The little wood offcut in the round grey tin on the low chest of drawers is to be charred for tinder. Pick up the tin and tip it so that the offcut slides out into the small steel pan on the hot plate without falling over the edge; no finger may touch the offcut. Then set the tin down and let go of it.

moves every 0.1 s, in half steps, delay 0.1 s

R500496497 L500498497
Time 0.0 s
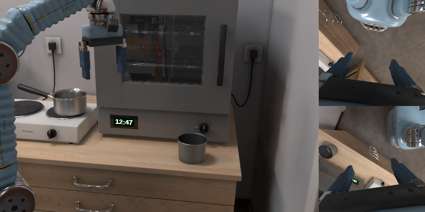C520 R465562481500600500420500440094e412542437 L333561458500600500420500440094e323544391

hold
R504496495501502498500
R506494492504506495500e499500489
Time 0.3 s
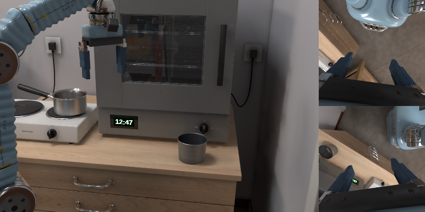C520 R466562481501600500420501440094e412542437 L333562458500600500420500440094e323544391

R513492488505510491500e501500480
R519490484508514488500e503500471
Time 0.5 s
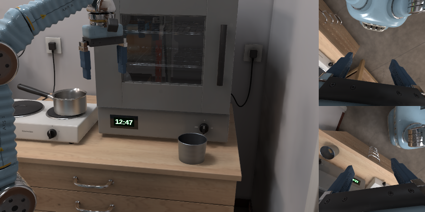C520 R467561480503600502418504443094e412542435 L333561458500600500420500440094e323544391

R527490481509518486500e506502465
R535490477512522486500e509504458
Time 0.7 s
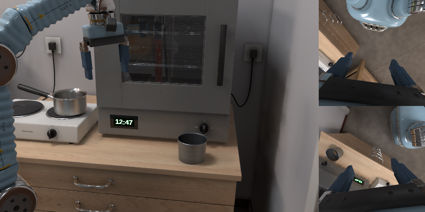C520 R469561478508600504415509448094e412542431 L333561458500600500420500440094e323544391

R543490474516526484500e516506450
R551490470519528484500e519508443
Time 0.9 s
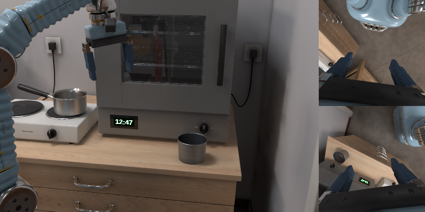C520 R474560476513599508411516456094e413543427 L333561458500600500420500440094e323544391

R563492469521532484500e526512438
R573496470526534485500e536516436
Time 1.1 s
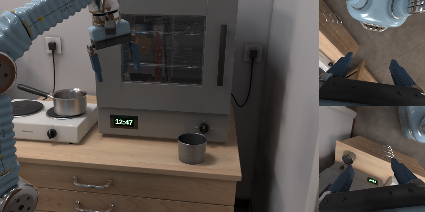C520 R480559473520597514408523467094e416544421 L333561458500600500420500440094e323544391

R581504472529534488500e546522434
R590512474531534492500e556526434
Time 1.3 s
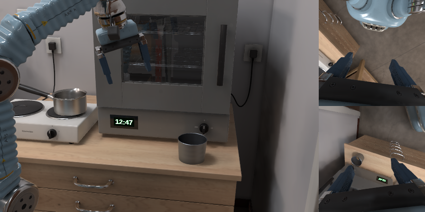C520 R488560470526594521406530481094e421546414 L333561458500600500420500440094e323544391

R596524482531536495500e566532438
R604534491532536496500e575538443
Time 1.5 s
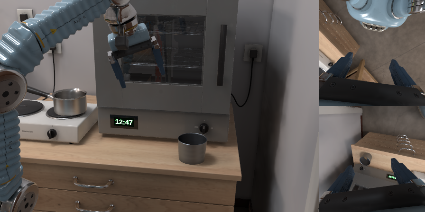C520 R497562469530591527405532496094e427549408 L333561458500600500420500440094e323544391

R608548502534534500500e582546449
R608560515533532504500e589552460
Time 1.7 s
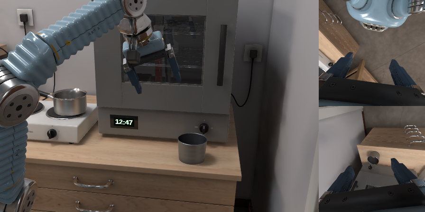C520 R508567469534588533406532511094e435553403 L333561458500600500420500440094e323544390

R603572530530530507500e594558469
R596582544529526509500e596560482
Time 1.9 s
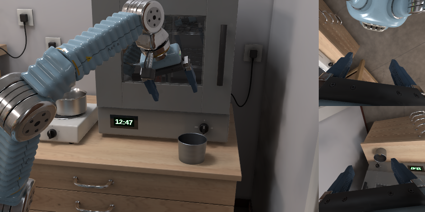C520 R519574471535585539407527524094e445559400 L333561458500600500420500440094e323544391

R587588558528524510500e593562492
R574594570527520512500e590564502
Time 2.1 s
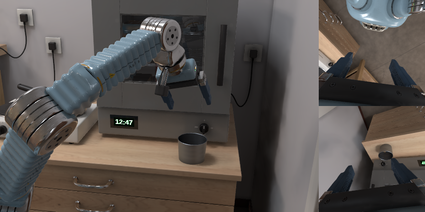C520 R528583477535583544408521534094e454565399 L333561458500600500420500440094e323544390

R561596580522516514500e585564514
R545596586520514514500e578564522
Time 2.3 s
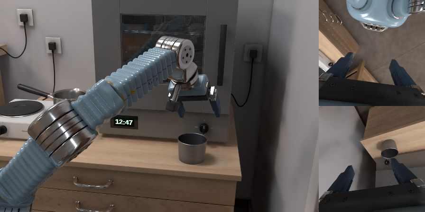C520 R534593485533581549410513541094e463571400 L333561458500600500420500440094e323544390

R531592587518512513500e569560527
R518582584517508511500e558554528
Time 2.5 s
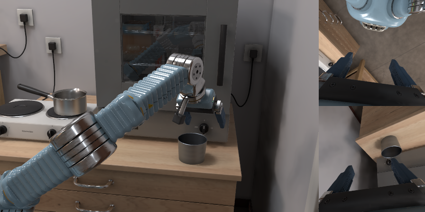C520 R538603494532579552411506545094e470578403 L333561458500600500420500440094e323544390

R508574577514506512500e549546529
R502564569511504509500e541540529
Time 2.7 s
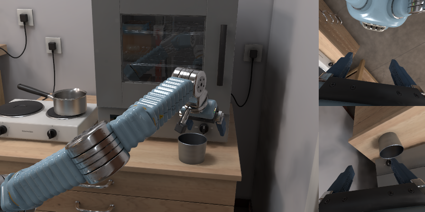C520 R539611502529578556412500547094e475582406 L333561458500600500420500440094e323544390

R496550557509502508500e532534524
R495536543506502505500e523526519
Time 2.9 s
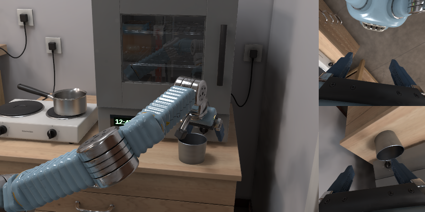C520 R539617509527577558412496548094e479586409 L333561458500600500420500440094e323544390

R495520527505502504500
R497510513
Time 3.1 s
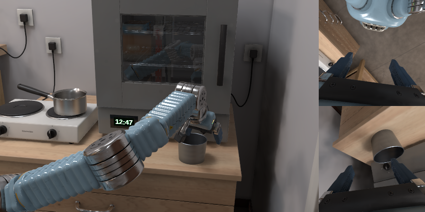C520 R539620512527577559413494548094e480588410 L333561458500600500420500440094e323544390

R497500503
hold
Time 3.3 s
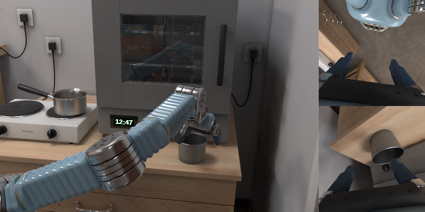C520 R538621513527576559413493548094e481588411 L333561458500600500420500440094e323544390

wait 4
R498494499
R498492499
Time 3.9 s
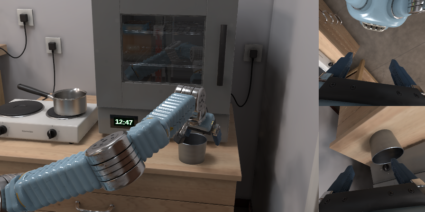C520 R538621512527576559413493548094e481588411 L333561458500600500420500440094e323544390

hold
R500496497
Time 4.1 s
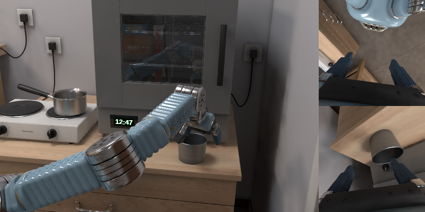C520 R538620512527576559413493548094e480588411 L333561458500600500420500440094e323544390

hold
hold
R501506508500498500460
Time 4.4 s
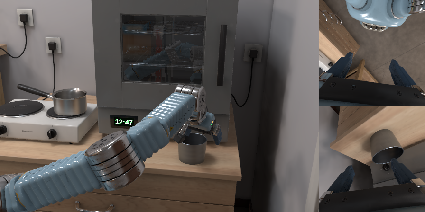C520 R539620512527576559413493548094e480588410 L333561458500600500420500440094e323544390

R506520518500498500460
R513538532500500500460
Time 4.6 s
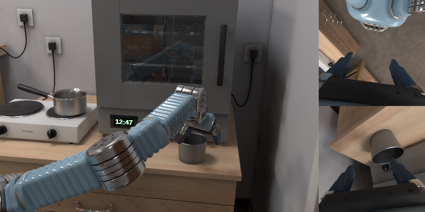C520 R539622514526576559412493548076e481589412 L333561458500600500420500440094e323544390

R516550540500500500468
R516550543
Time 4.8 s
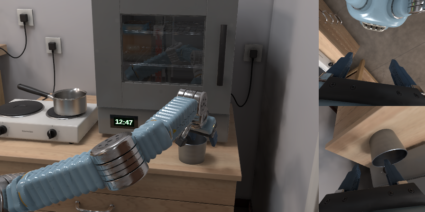C520 R541627518526576559412493548047e484590415 L333561458500600500420500440094e323544390

R516542534500500500500
R511530525
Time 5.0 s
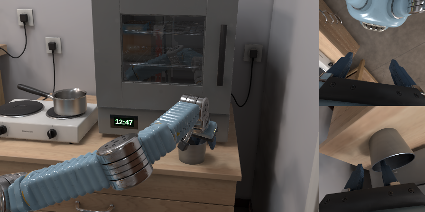C520 R542632522526577559412493547044e486593419 L333561458500600500420500440094e323544390

R506520515
R502508507
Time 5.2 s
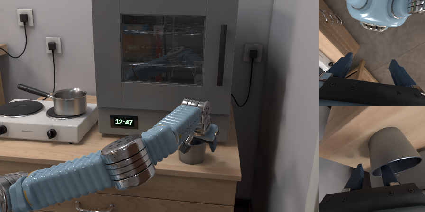C520 R543635524526577559412493548044e486594420 L333561458500600500420500440094e323544390

hold
hold
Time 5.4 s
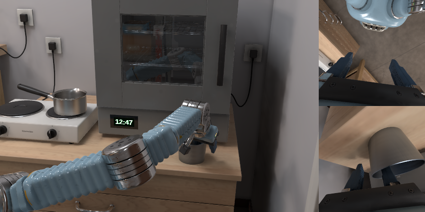C520 R543635524526577559412493548044e487594421 L333561458500600500420500440094e323544390

R498496499500500500460
R500496500500500500460
R500496500500500500460
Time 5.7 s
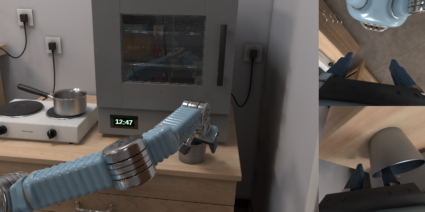C520 R543635524526577559412493548034e487594421 L333561458500600500420500440094e323544390

hold
hold
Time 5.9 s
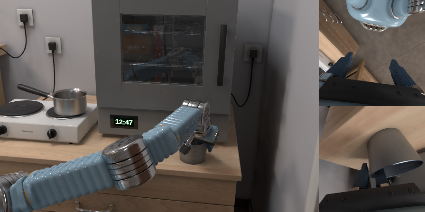C520 R543635524526577559412493548014e487594421 L333561458500600500420500440094e323544390

hold
hold
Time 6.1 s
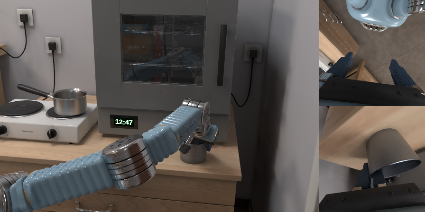C520 R543635524525577559412492548013e487594421 L333561458500600500420500440094e323544390

hold
R500488497
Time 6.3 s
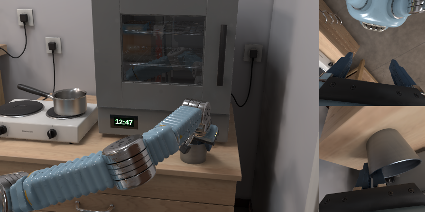C520 R543635524525577559412492548012e487594421 L333561458500600500420500440094e323544390

R494476498500500494500
R470458501498500490500e484470491
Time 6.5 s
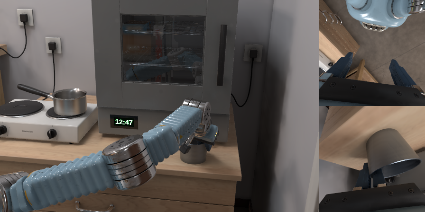C520 R543634524525577559412492548012e486593421 L333561458500600500420500440094e323544390

R441444505498498487500
R417438508496496483500
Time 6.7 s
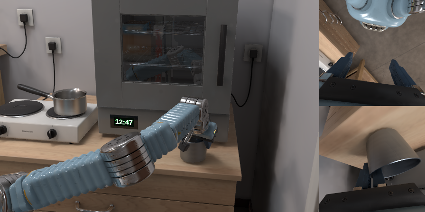C520 R540630524528576558412496548012e483589419 L333561458500600500420500440094e323544390

R404442508494494479500
R396448509492492475500
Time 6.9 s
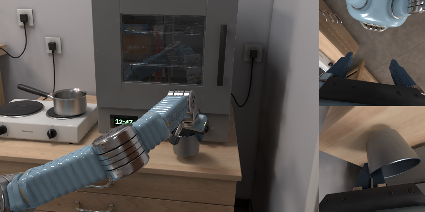C520 R531624525532575558411503546012e478580418 L333561458500600500420500440094e323544390

R396454509494492474500e442430491
R392458510494490474500
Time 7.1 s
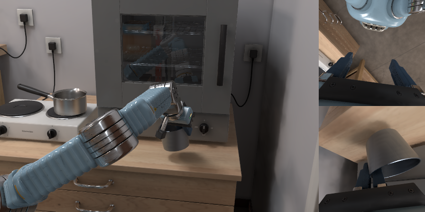C520 R521619526538573556411512544012e472572417 L333561458500600500420500440094e323544390

R393460512492492475500
R392460510491492477500
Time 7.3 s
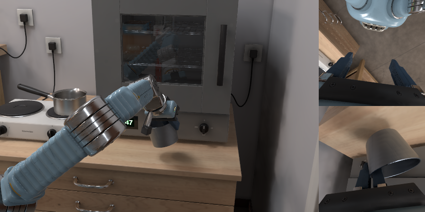C520 R510616527543571556411521541012e466566416 L333561458500600500420500440094e323544390

R393460512492492478500e455462507
R393460512494492476500e465470510
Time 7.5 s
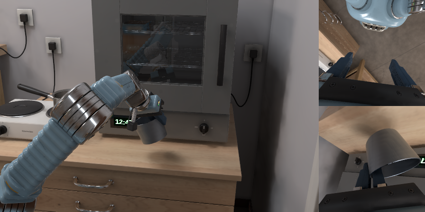C520 R499612528547569555412530538012e460562417 L333561458500600500420500440094e323544390

R393460515494492476500e469472518
R394460517494492476500e470472527
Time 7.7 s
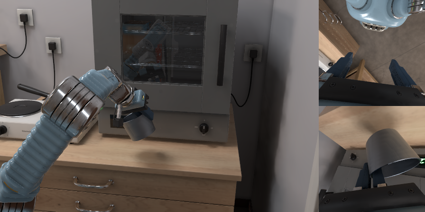C520 R488609530551566555414538535012e457559418 L333561458500600500420500440094e323543390

R394460520494492476500e472476534
R395460522494494476500e473476545
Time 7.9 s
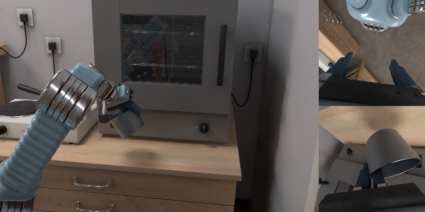C520 R478605532555563555417546531012e454556422 L333561458500600500420500440094e323544390

R394458526494492476500
R395458532494492474500
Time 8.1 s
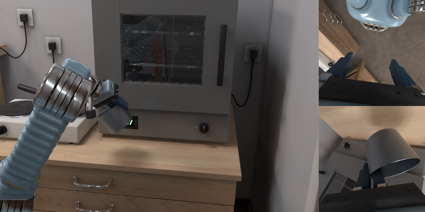C520 R467601534559560554420553528012e451554427 L333561458500600500420500440094e323544390

R397460536492492472500
R397460541490490471500
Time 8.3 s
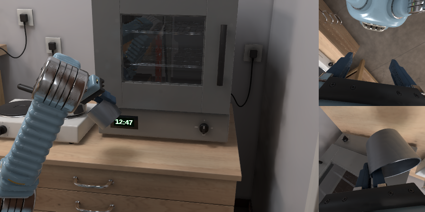C520 R457598537563555555425561525012e447551433 L333561458500600500420500440094e323544390

R400458547490490471500
R409458554492490469500
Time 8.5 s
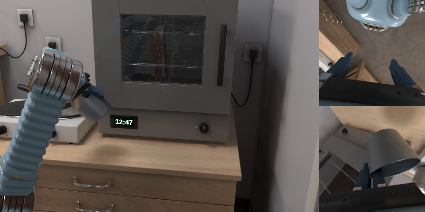C520 R446594542566551555430569520012e443549441 L333561458500600500420500440094e323544390

R413458563492488467500
R423462569491488464500
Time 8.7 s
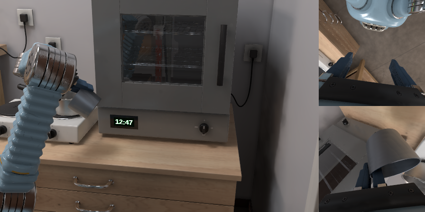C520 R437590548570545556438577515012e436548450 L333561458500600500420500440094e323544390

R436464569490488465500
R457472560492490472500
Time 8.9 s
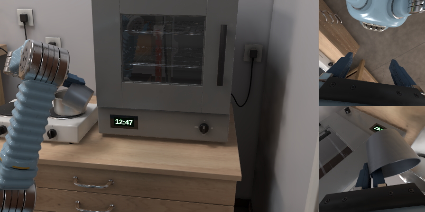C520 R430587555573539557447584510012e430548458 L333561458500600500420500440094e323544390

R474480543496492481500
R488488521499494489500
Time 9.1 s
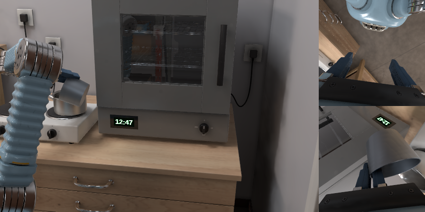C520 R426585561574534558455589506012e427548463 L333562458500600500420500440094e323544390

hold
hold
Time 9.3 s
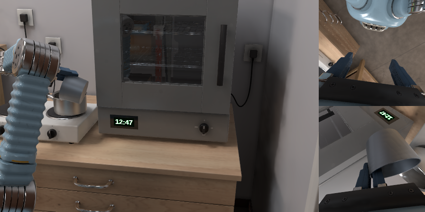C520 R425584563574532559458591505012e426548464 L333561458500600500420500440094e323544390

R500496497500500500500
hold
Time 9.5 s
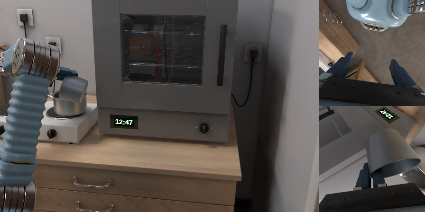C520 R425584563574532559458591505012e426548463 L333561458500600500420500440094e323544390

R498490509498500496500
R492480525496496489500
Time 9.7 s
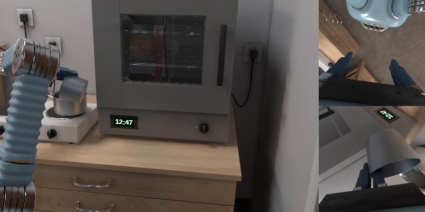C520 R425584563574531559458591504012e426549464 L333561458500600500420500440094e323544390

R488474545494492479500
R485476564493490471500
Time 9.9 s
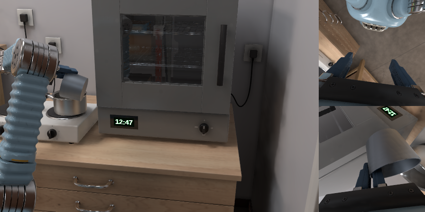C520 R423582568575528560464593501012e424549467 L333561458500600500420500440094e323544390

R488480573490488465500
R491484573488486464500
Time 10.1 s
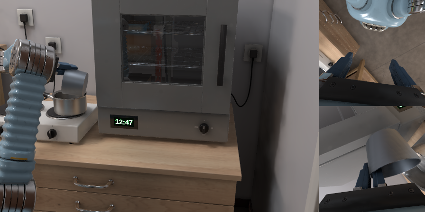C520 R422580575575521562475597497012e420551472 L333562458500600500420500440094e323544390

R492488569490484463500
R494492560491484464500
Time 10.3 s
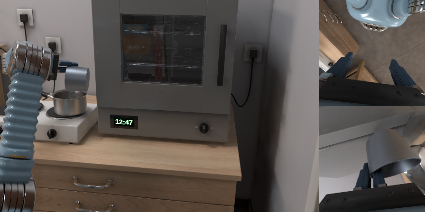C520 R422579582574515565488599492012e417552476 L333561458500600500420500440094e323544390

R494496553490486463500
R494496542490486463500
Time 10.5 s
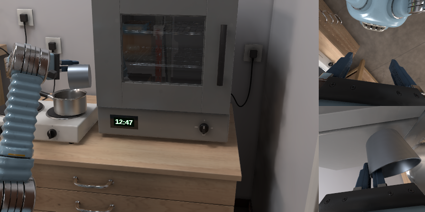C520 R421579588573508568501599488012e415554480 L333561458500600500420500440094e323544390

R490498531490486465500
R486500520492486467500
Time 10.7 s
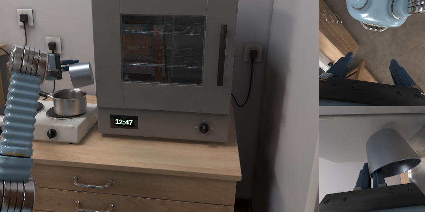C520 R420579592570501572514598485012e414555481 L333561458500600500420500440094e323544390

R480500512490486468500
R478500505492488469500
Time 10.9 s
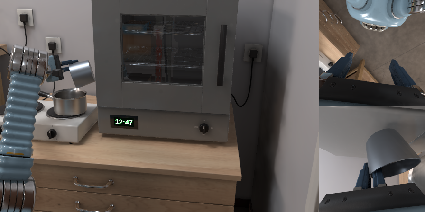C520 R418580594566496575525595483012e414555482 L333561458500600500420500440094e323544390

R474500499492488469500
R473500495492488472500
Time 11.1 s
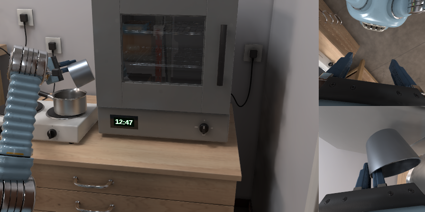C520 R416580594563491578536591481012e414555482 L333561458500600500420500440094e323544390

R472500492492488472500
R474498494492490472500
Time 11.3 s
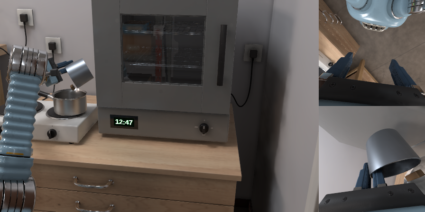C520 R413580593558488580545587480012e414555481 L333561458500600500420500440094e323544390

R480498496494490474500
R486496498495492478500
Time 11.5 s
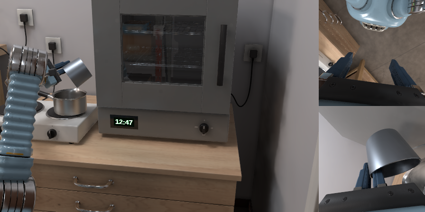C520 R411581593554485583554582480012e414555481 L333561458500600500420500440094e323544390

R493496499496494486500
hold
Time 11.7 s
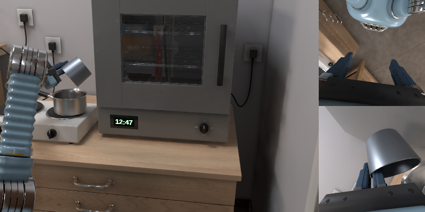C520 R410581593551483584559578480012e414555481 L333561458500600500420500440094e323544390

R498494499
R500494497501500498500
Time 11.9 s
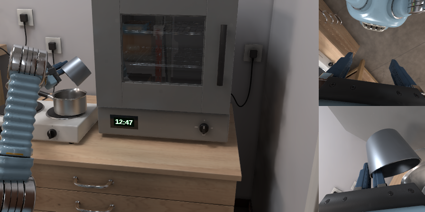C520 R410581593551483584559578480012e414555481 L333561458500600500420500440094e323544390

hold
R500496497
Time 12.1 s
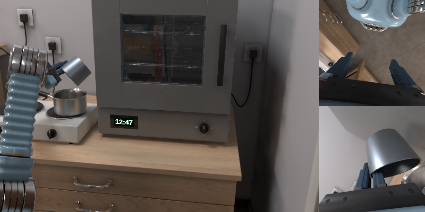C520 R410581593551483584560578480012e414555481 L333561458500600500420500440094e323544390

R500496497502500501500
R504496495504502508500
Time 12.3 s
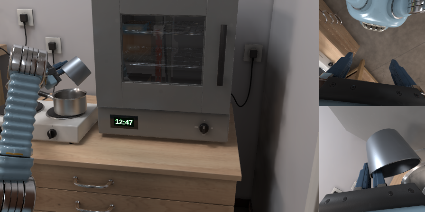C520 R410581593551483584560578480012e414555481 L333561458500600500420500440094e323544390

R510496495504506517500
R520494498506510526500
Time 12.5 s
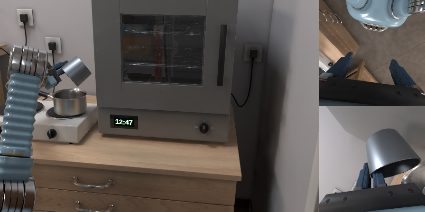C520 R411581593553484583555581480012e414555481 L333561458500600500420500440094e323544390

R528492500508514533500
R534490500512514536500
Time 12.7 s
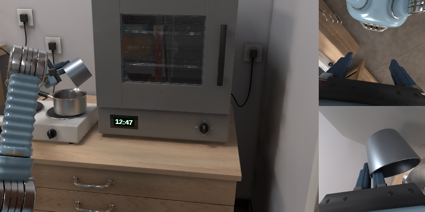C520 R413580593558488580545587480012e414555481 L333561458500600500420500440094e323544390

R533490499512514536500
R529490493510514537500
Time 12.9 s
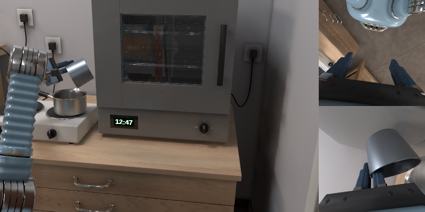C520 R417580594563493577532593482012e414555482 L333561458500600500420500440094e323544390

R522490487510514537500
R516490475512516536500
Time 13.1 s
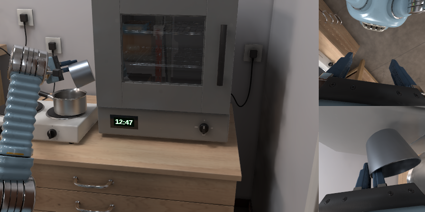C520 R419579593568499574519597484012e414555481 L333561458500600500420500440094e323544390

R513492463512516536500
R507492454512514536500
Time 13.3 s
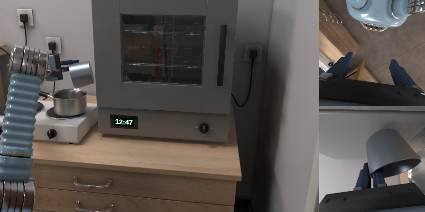C520 R421579590571505570506599487012e415554480 L333561458500600500420500440094e323544390

R505494444512514536500
R505500436512514536500
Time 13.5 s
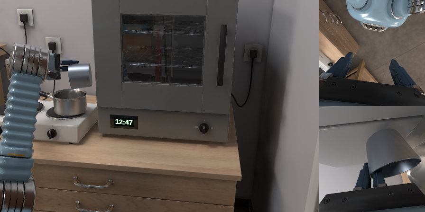C520 R421579584573512567492599491012e417553477 L333561458500600500420500440094e323544390

R505504429510514537500
R510506420510514537500
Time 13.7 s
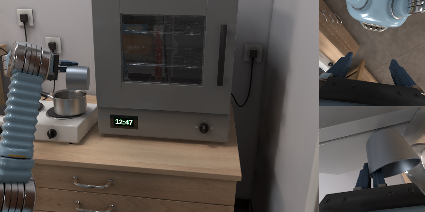C520 R422580578574519564479598495012e419551473 L333561458500600500420500440094e323544390

R514510415510514537500
R525516411512514536500
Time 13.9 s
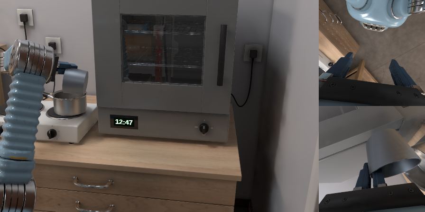C520 R423581570574526562467594500012e423549468 L333561458500600500420500440094e323544390

R534520411510514537500
R550524414510514537500
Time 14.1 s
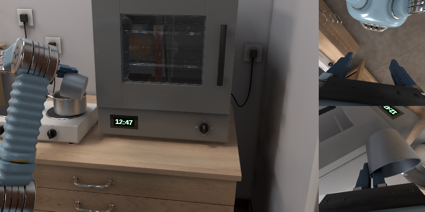C520 R426583561573533560455589506012e428548461 L333561458500600500420500440094e323544390

R560530417510514537500
R576534420512514536500
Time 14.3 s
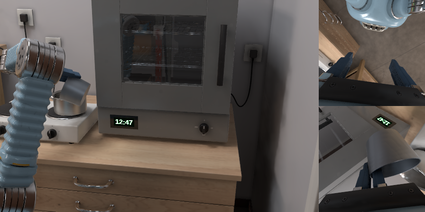C520 R432586553571540558444582511012e434548453 L333561458500600500420500440094e323544390

R585536428512512536500
R594536435510512535500
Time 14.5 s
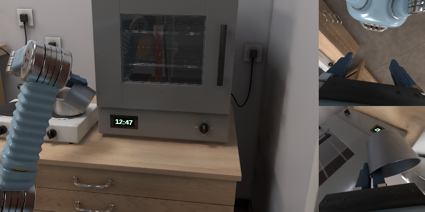C520 R440590546568546557435574517012e440549444 L333561458500600500420500440094e323544390

R599536445508512533500
R603536453508510531500
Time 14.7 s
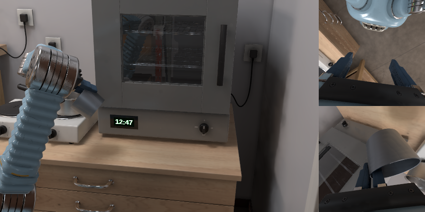C520 R450594540564553556428566522012e446550436 L333561458500600500420500440094e323544390

R606534459508510528500e544528430
R608534463508508528500
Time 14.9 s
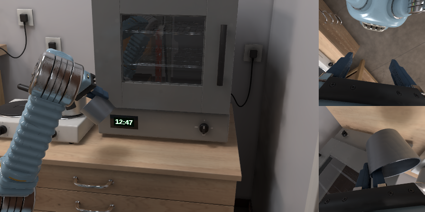C520 R461598536561557555422557526012e450553429 L333562458500600500420500440094e323544391

R607532470506508526500
R610532472508508525500
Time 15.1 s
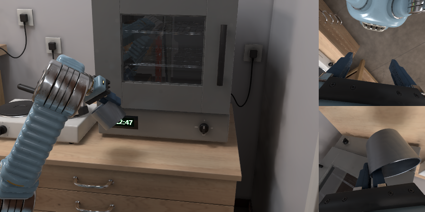C520 R472602533557562555418549529012e453556423 L333561458500600500420500440094e323544391

R610532475508508525500
R610534478508508525500
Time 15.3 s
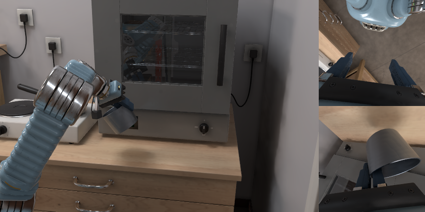C520 R483606531553565555415541533012e456558419 L333561458500600500420500440094e323544391

R611532481508508525500e538530483
R608532484508508522500e546536489
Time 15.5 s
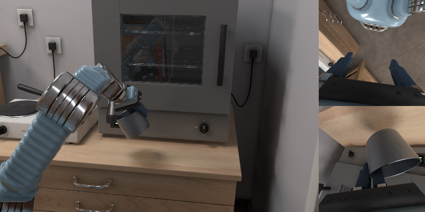C520 R494610529548568555413533536012e459561417 L333561458500600500420500440094e323544390

R609534485508508525500
R609536485508508525500
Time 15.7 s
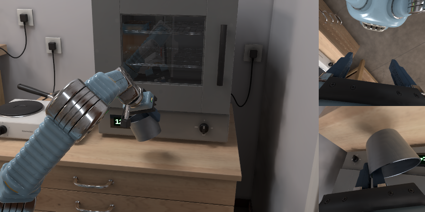C520 R505614528544571556411524539012e464565417 L333561458500600500420500440094e323544390

R608534487508508525500
R608538487508508528500
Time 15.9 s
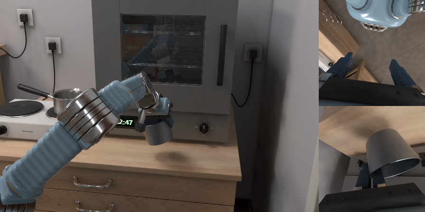C520 R516618527539573557411515542012e470570417 L333561458500600500420500440094e323544390

R604540488508508528500e569582511
R601546489508508525500
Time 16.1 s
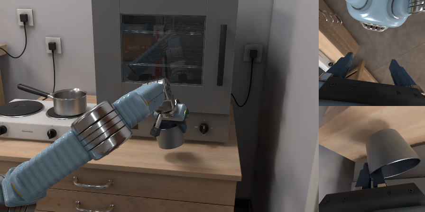C520 R527622526533575558411505545012e477578418 L333561458500600500420500440094e323544390

R593548489506506521500
R570546491504504514500
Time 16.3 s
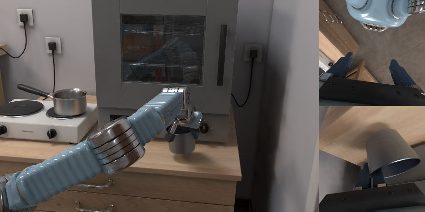C520 R537628525528576558412497547012e483587419 L333561458500600500420500440094e323544390

R548542493502504507500
R524532497
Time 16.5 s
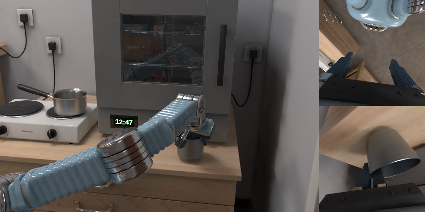C520 R542632524526577559412493548012e485591421 L333561458500600500420500440094e323544390

R510518498
R500506500
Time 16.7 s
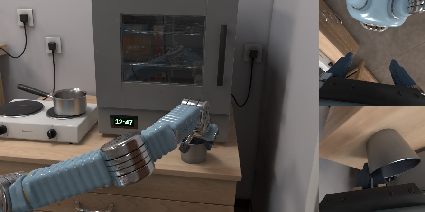C520 R543634524526576559413493548012e486593421 L333561458500600500420500440094e323544390

hold
hold
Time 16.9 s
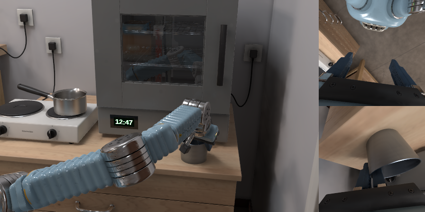C520 R544635524526577559413492548012e486593421 L333561458500600500420500440094e323544390

R497504500500500497532
hold
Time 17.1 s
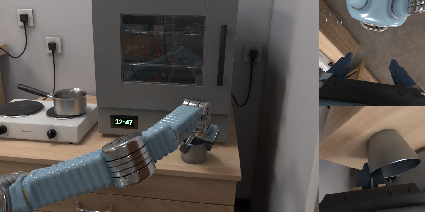C520 R543635524525577559413492548019e486593421 L333561458500600500420500440094e323544390

hold
R498492499
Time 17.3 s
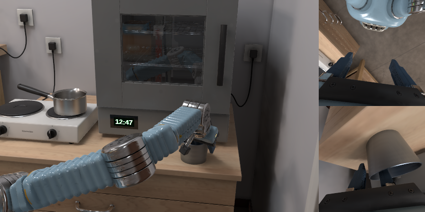C520 R543636524526577559413493548044e486593421 L333561458500600500420500440094e323544390

R497490497
R495482490
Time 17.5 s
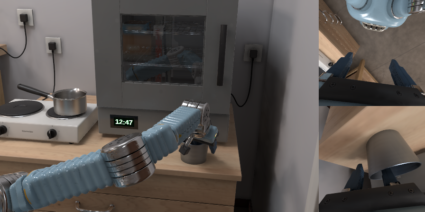C520 R543636524526577559413493548044e486593421 L333561458500600500420500440094e323544390

R491468479
R484446463
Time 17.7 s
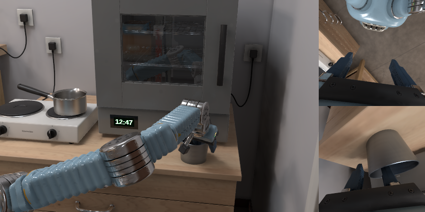C520 R543633522527576559413493548044e485591419 L333561458500600500420500440094e323544390

R478428452
R476418448e474476460
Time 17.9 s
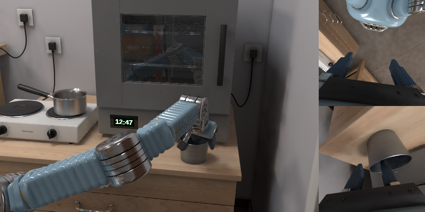C520 R541627518527576559413493548044e482588415 L333561458500600500420500440094e323544390

R476418451e477480465
R481434460e482484475
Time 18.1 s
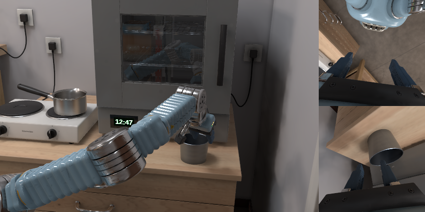C520 R538619513527576559413493548044e480586411 L333561458500600500420500440094e323544390

R488452474e486484486
R495474488e494492495
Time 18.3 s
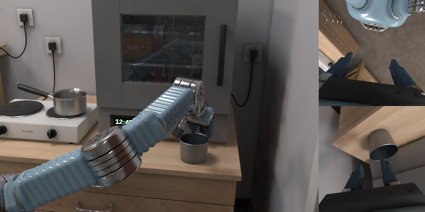C520 R537614510527576559413493548044e478584410 L333561458500600500420500440094e323544390

R497488495e498498499
Re502502501
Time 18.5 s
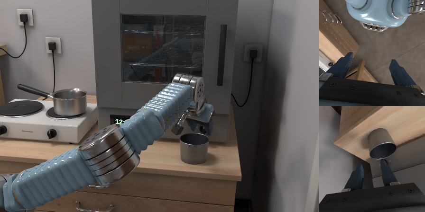C520 R537613509527576559413493548044e478584409 L333561458500600500420500440094e323543390

hold
hold
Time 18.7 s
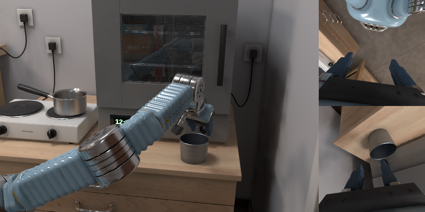C520 R537613509526577559413493548044e478584409 L333561458500600500420500440094e323544390

hold
hold
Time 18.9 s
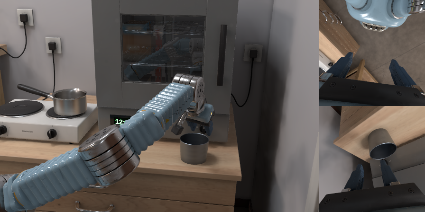C520 R537613509526577559413493548044e478584409 L333561458500600500420500440094e323544390

hold
hold
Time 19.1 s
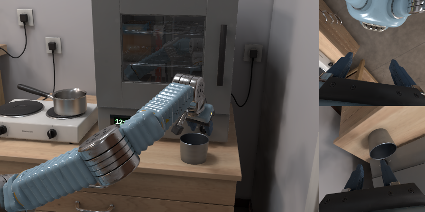C520 R537613509526577559413493548044e478584409 L333561458500600500420500440094e323544390

hold
hold
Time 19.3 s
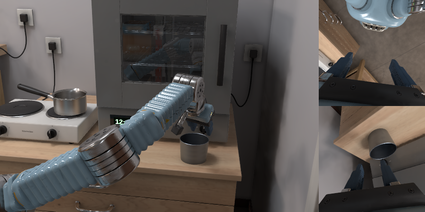C520 R537613509526577559413493548044e478584409 L333561458500600500420500440094e323544390

done
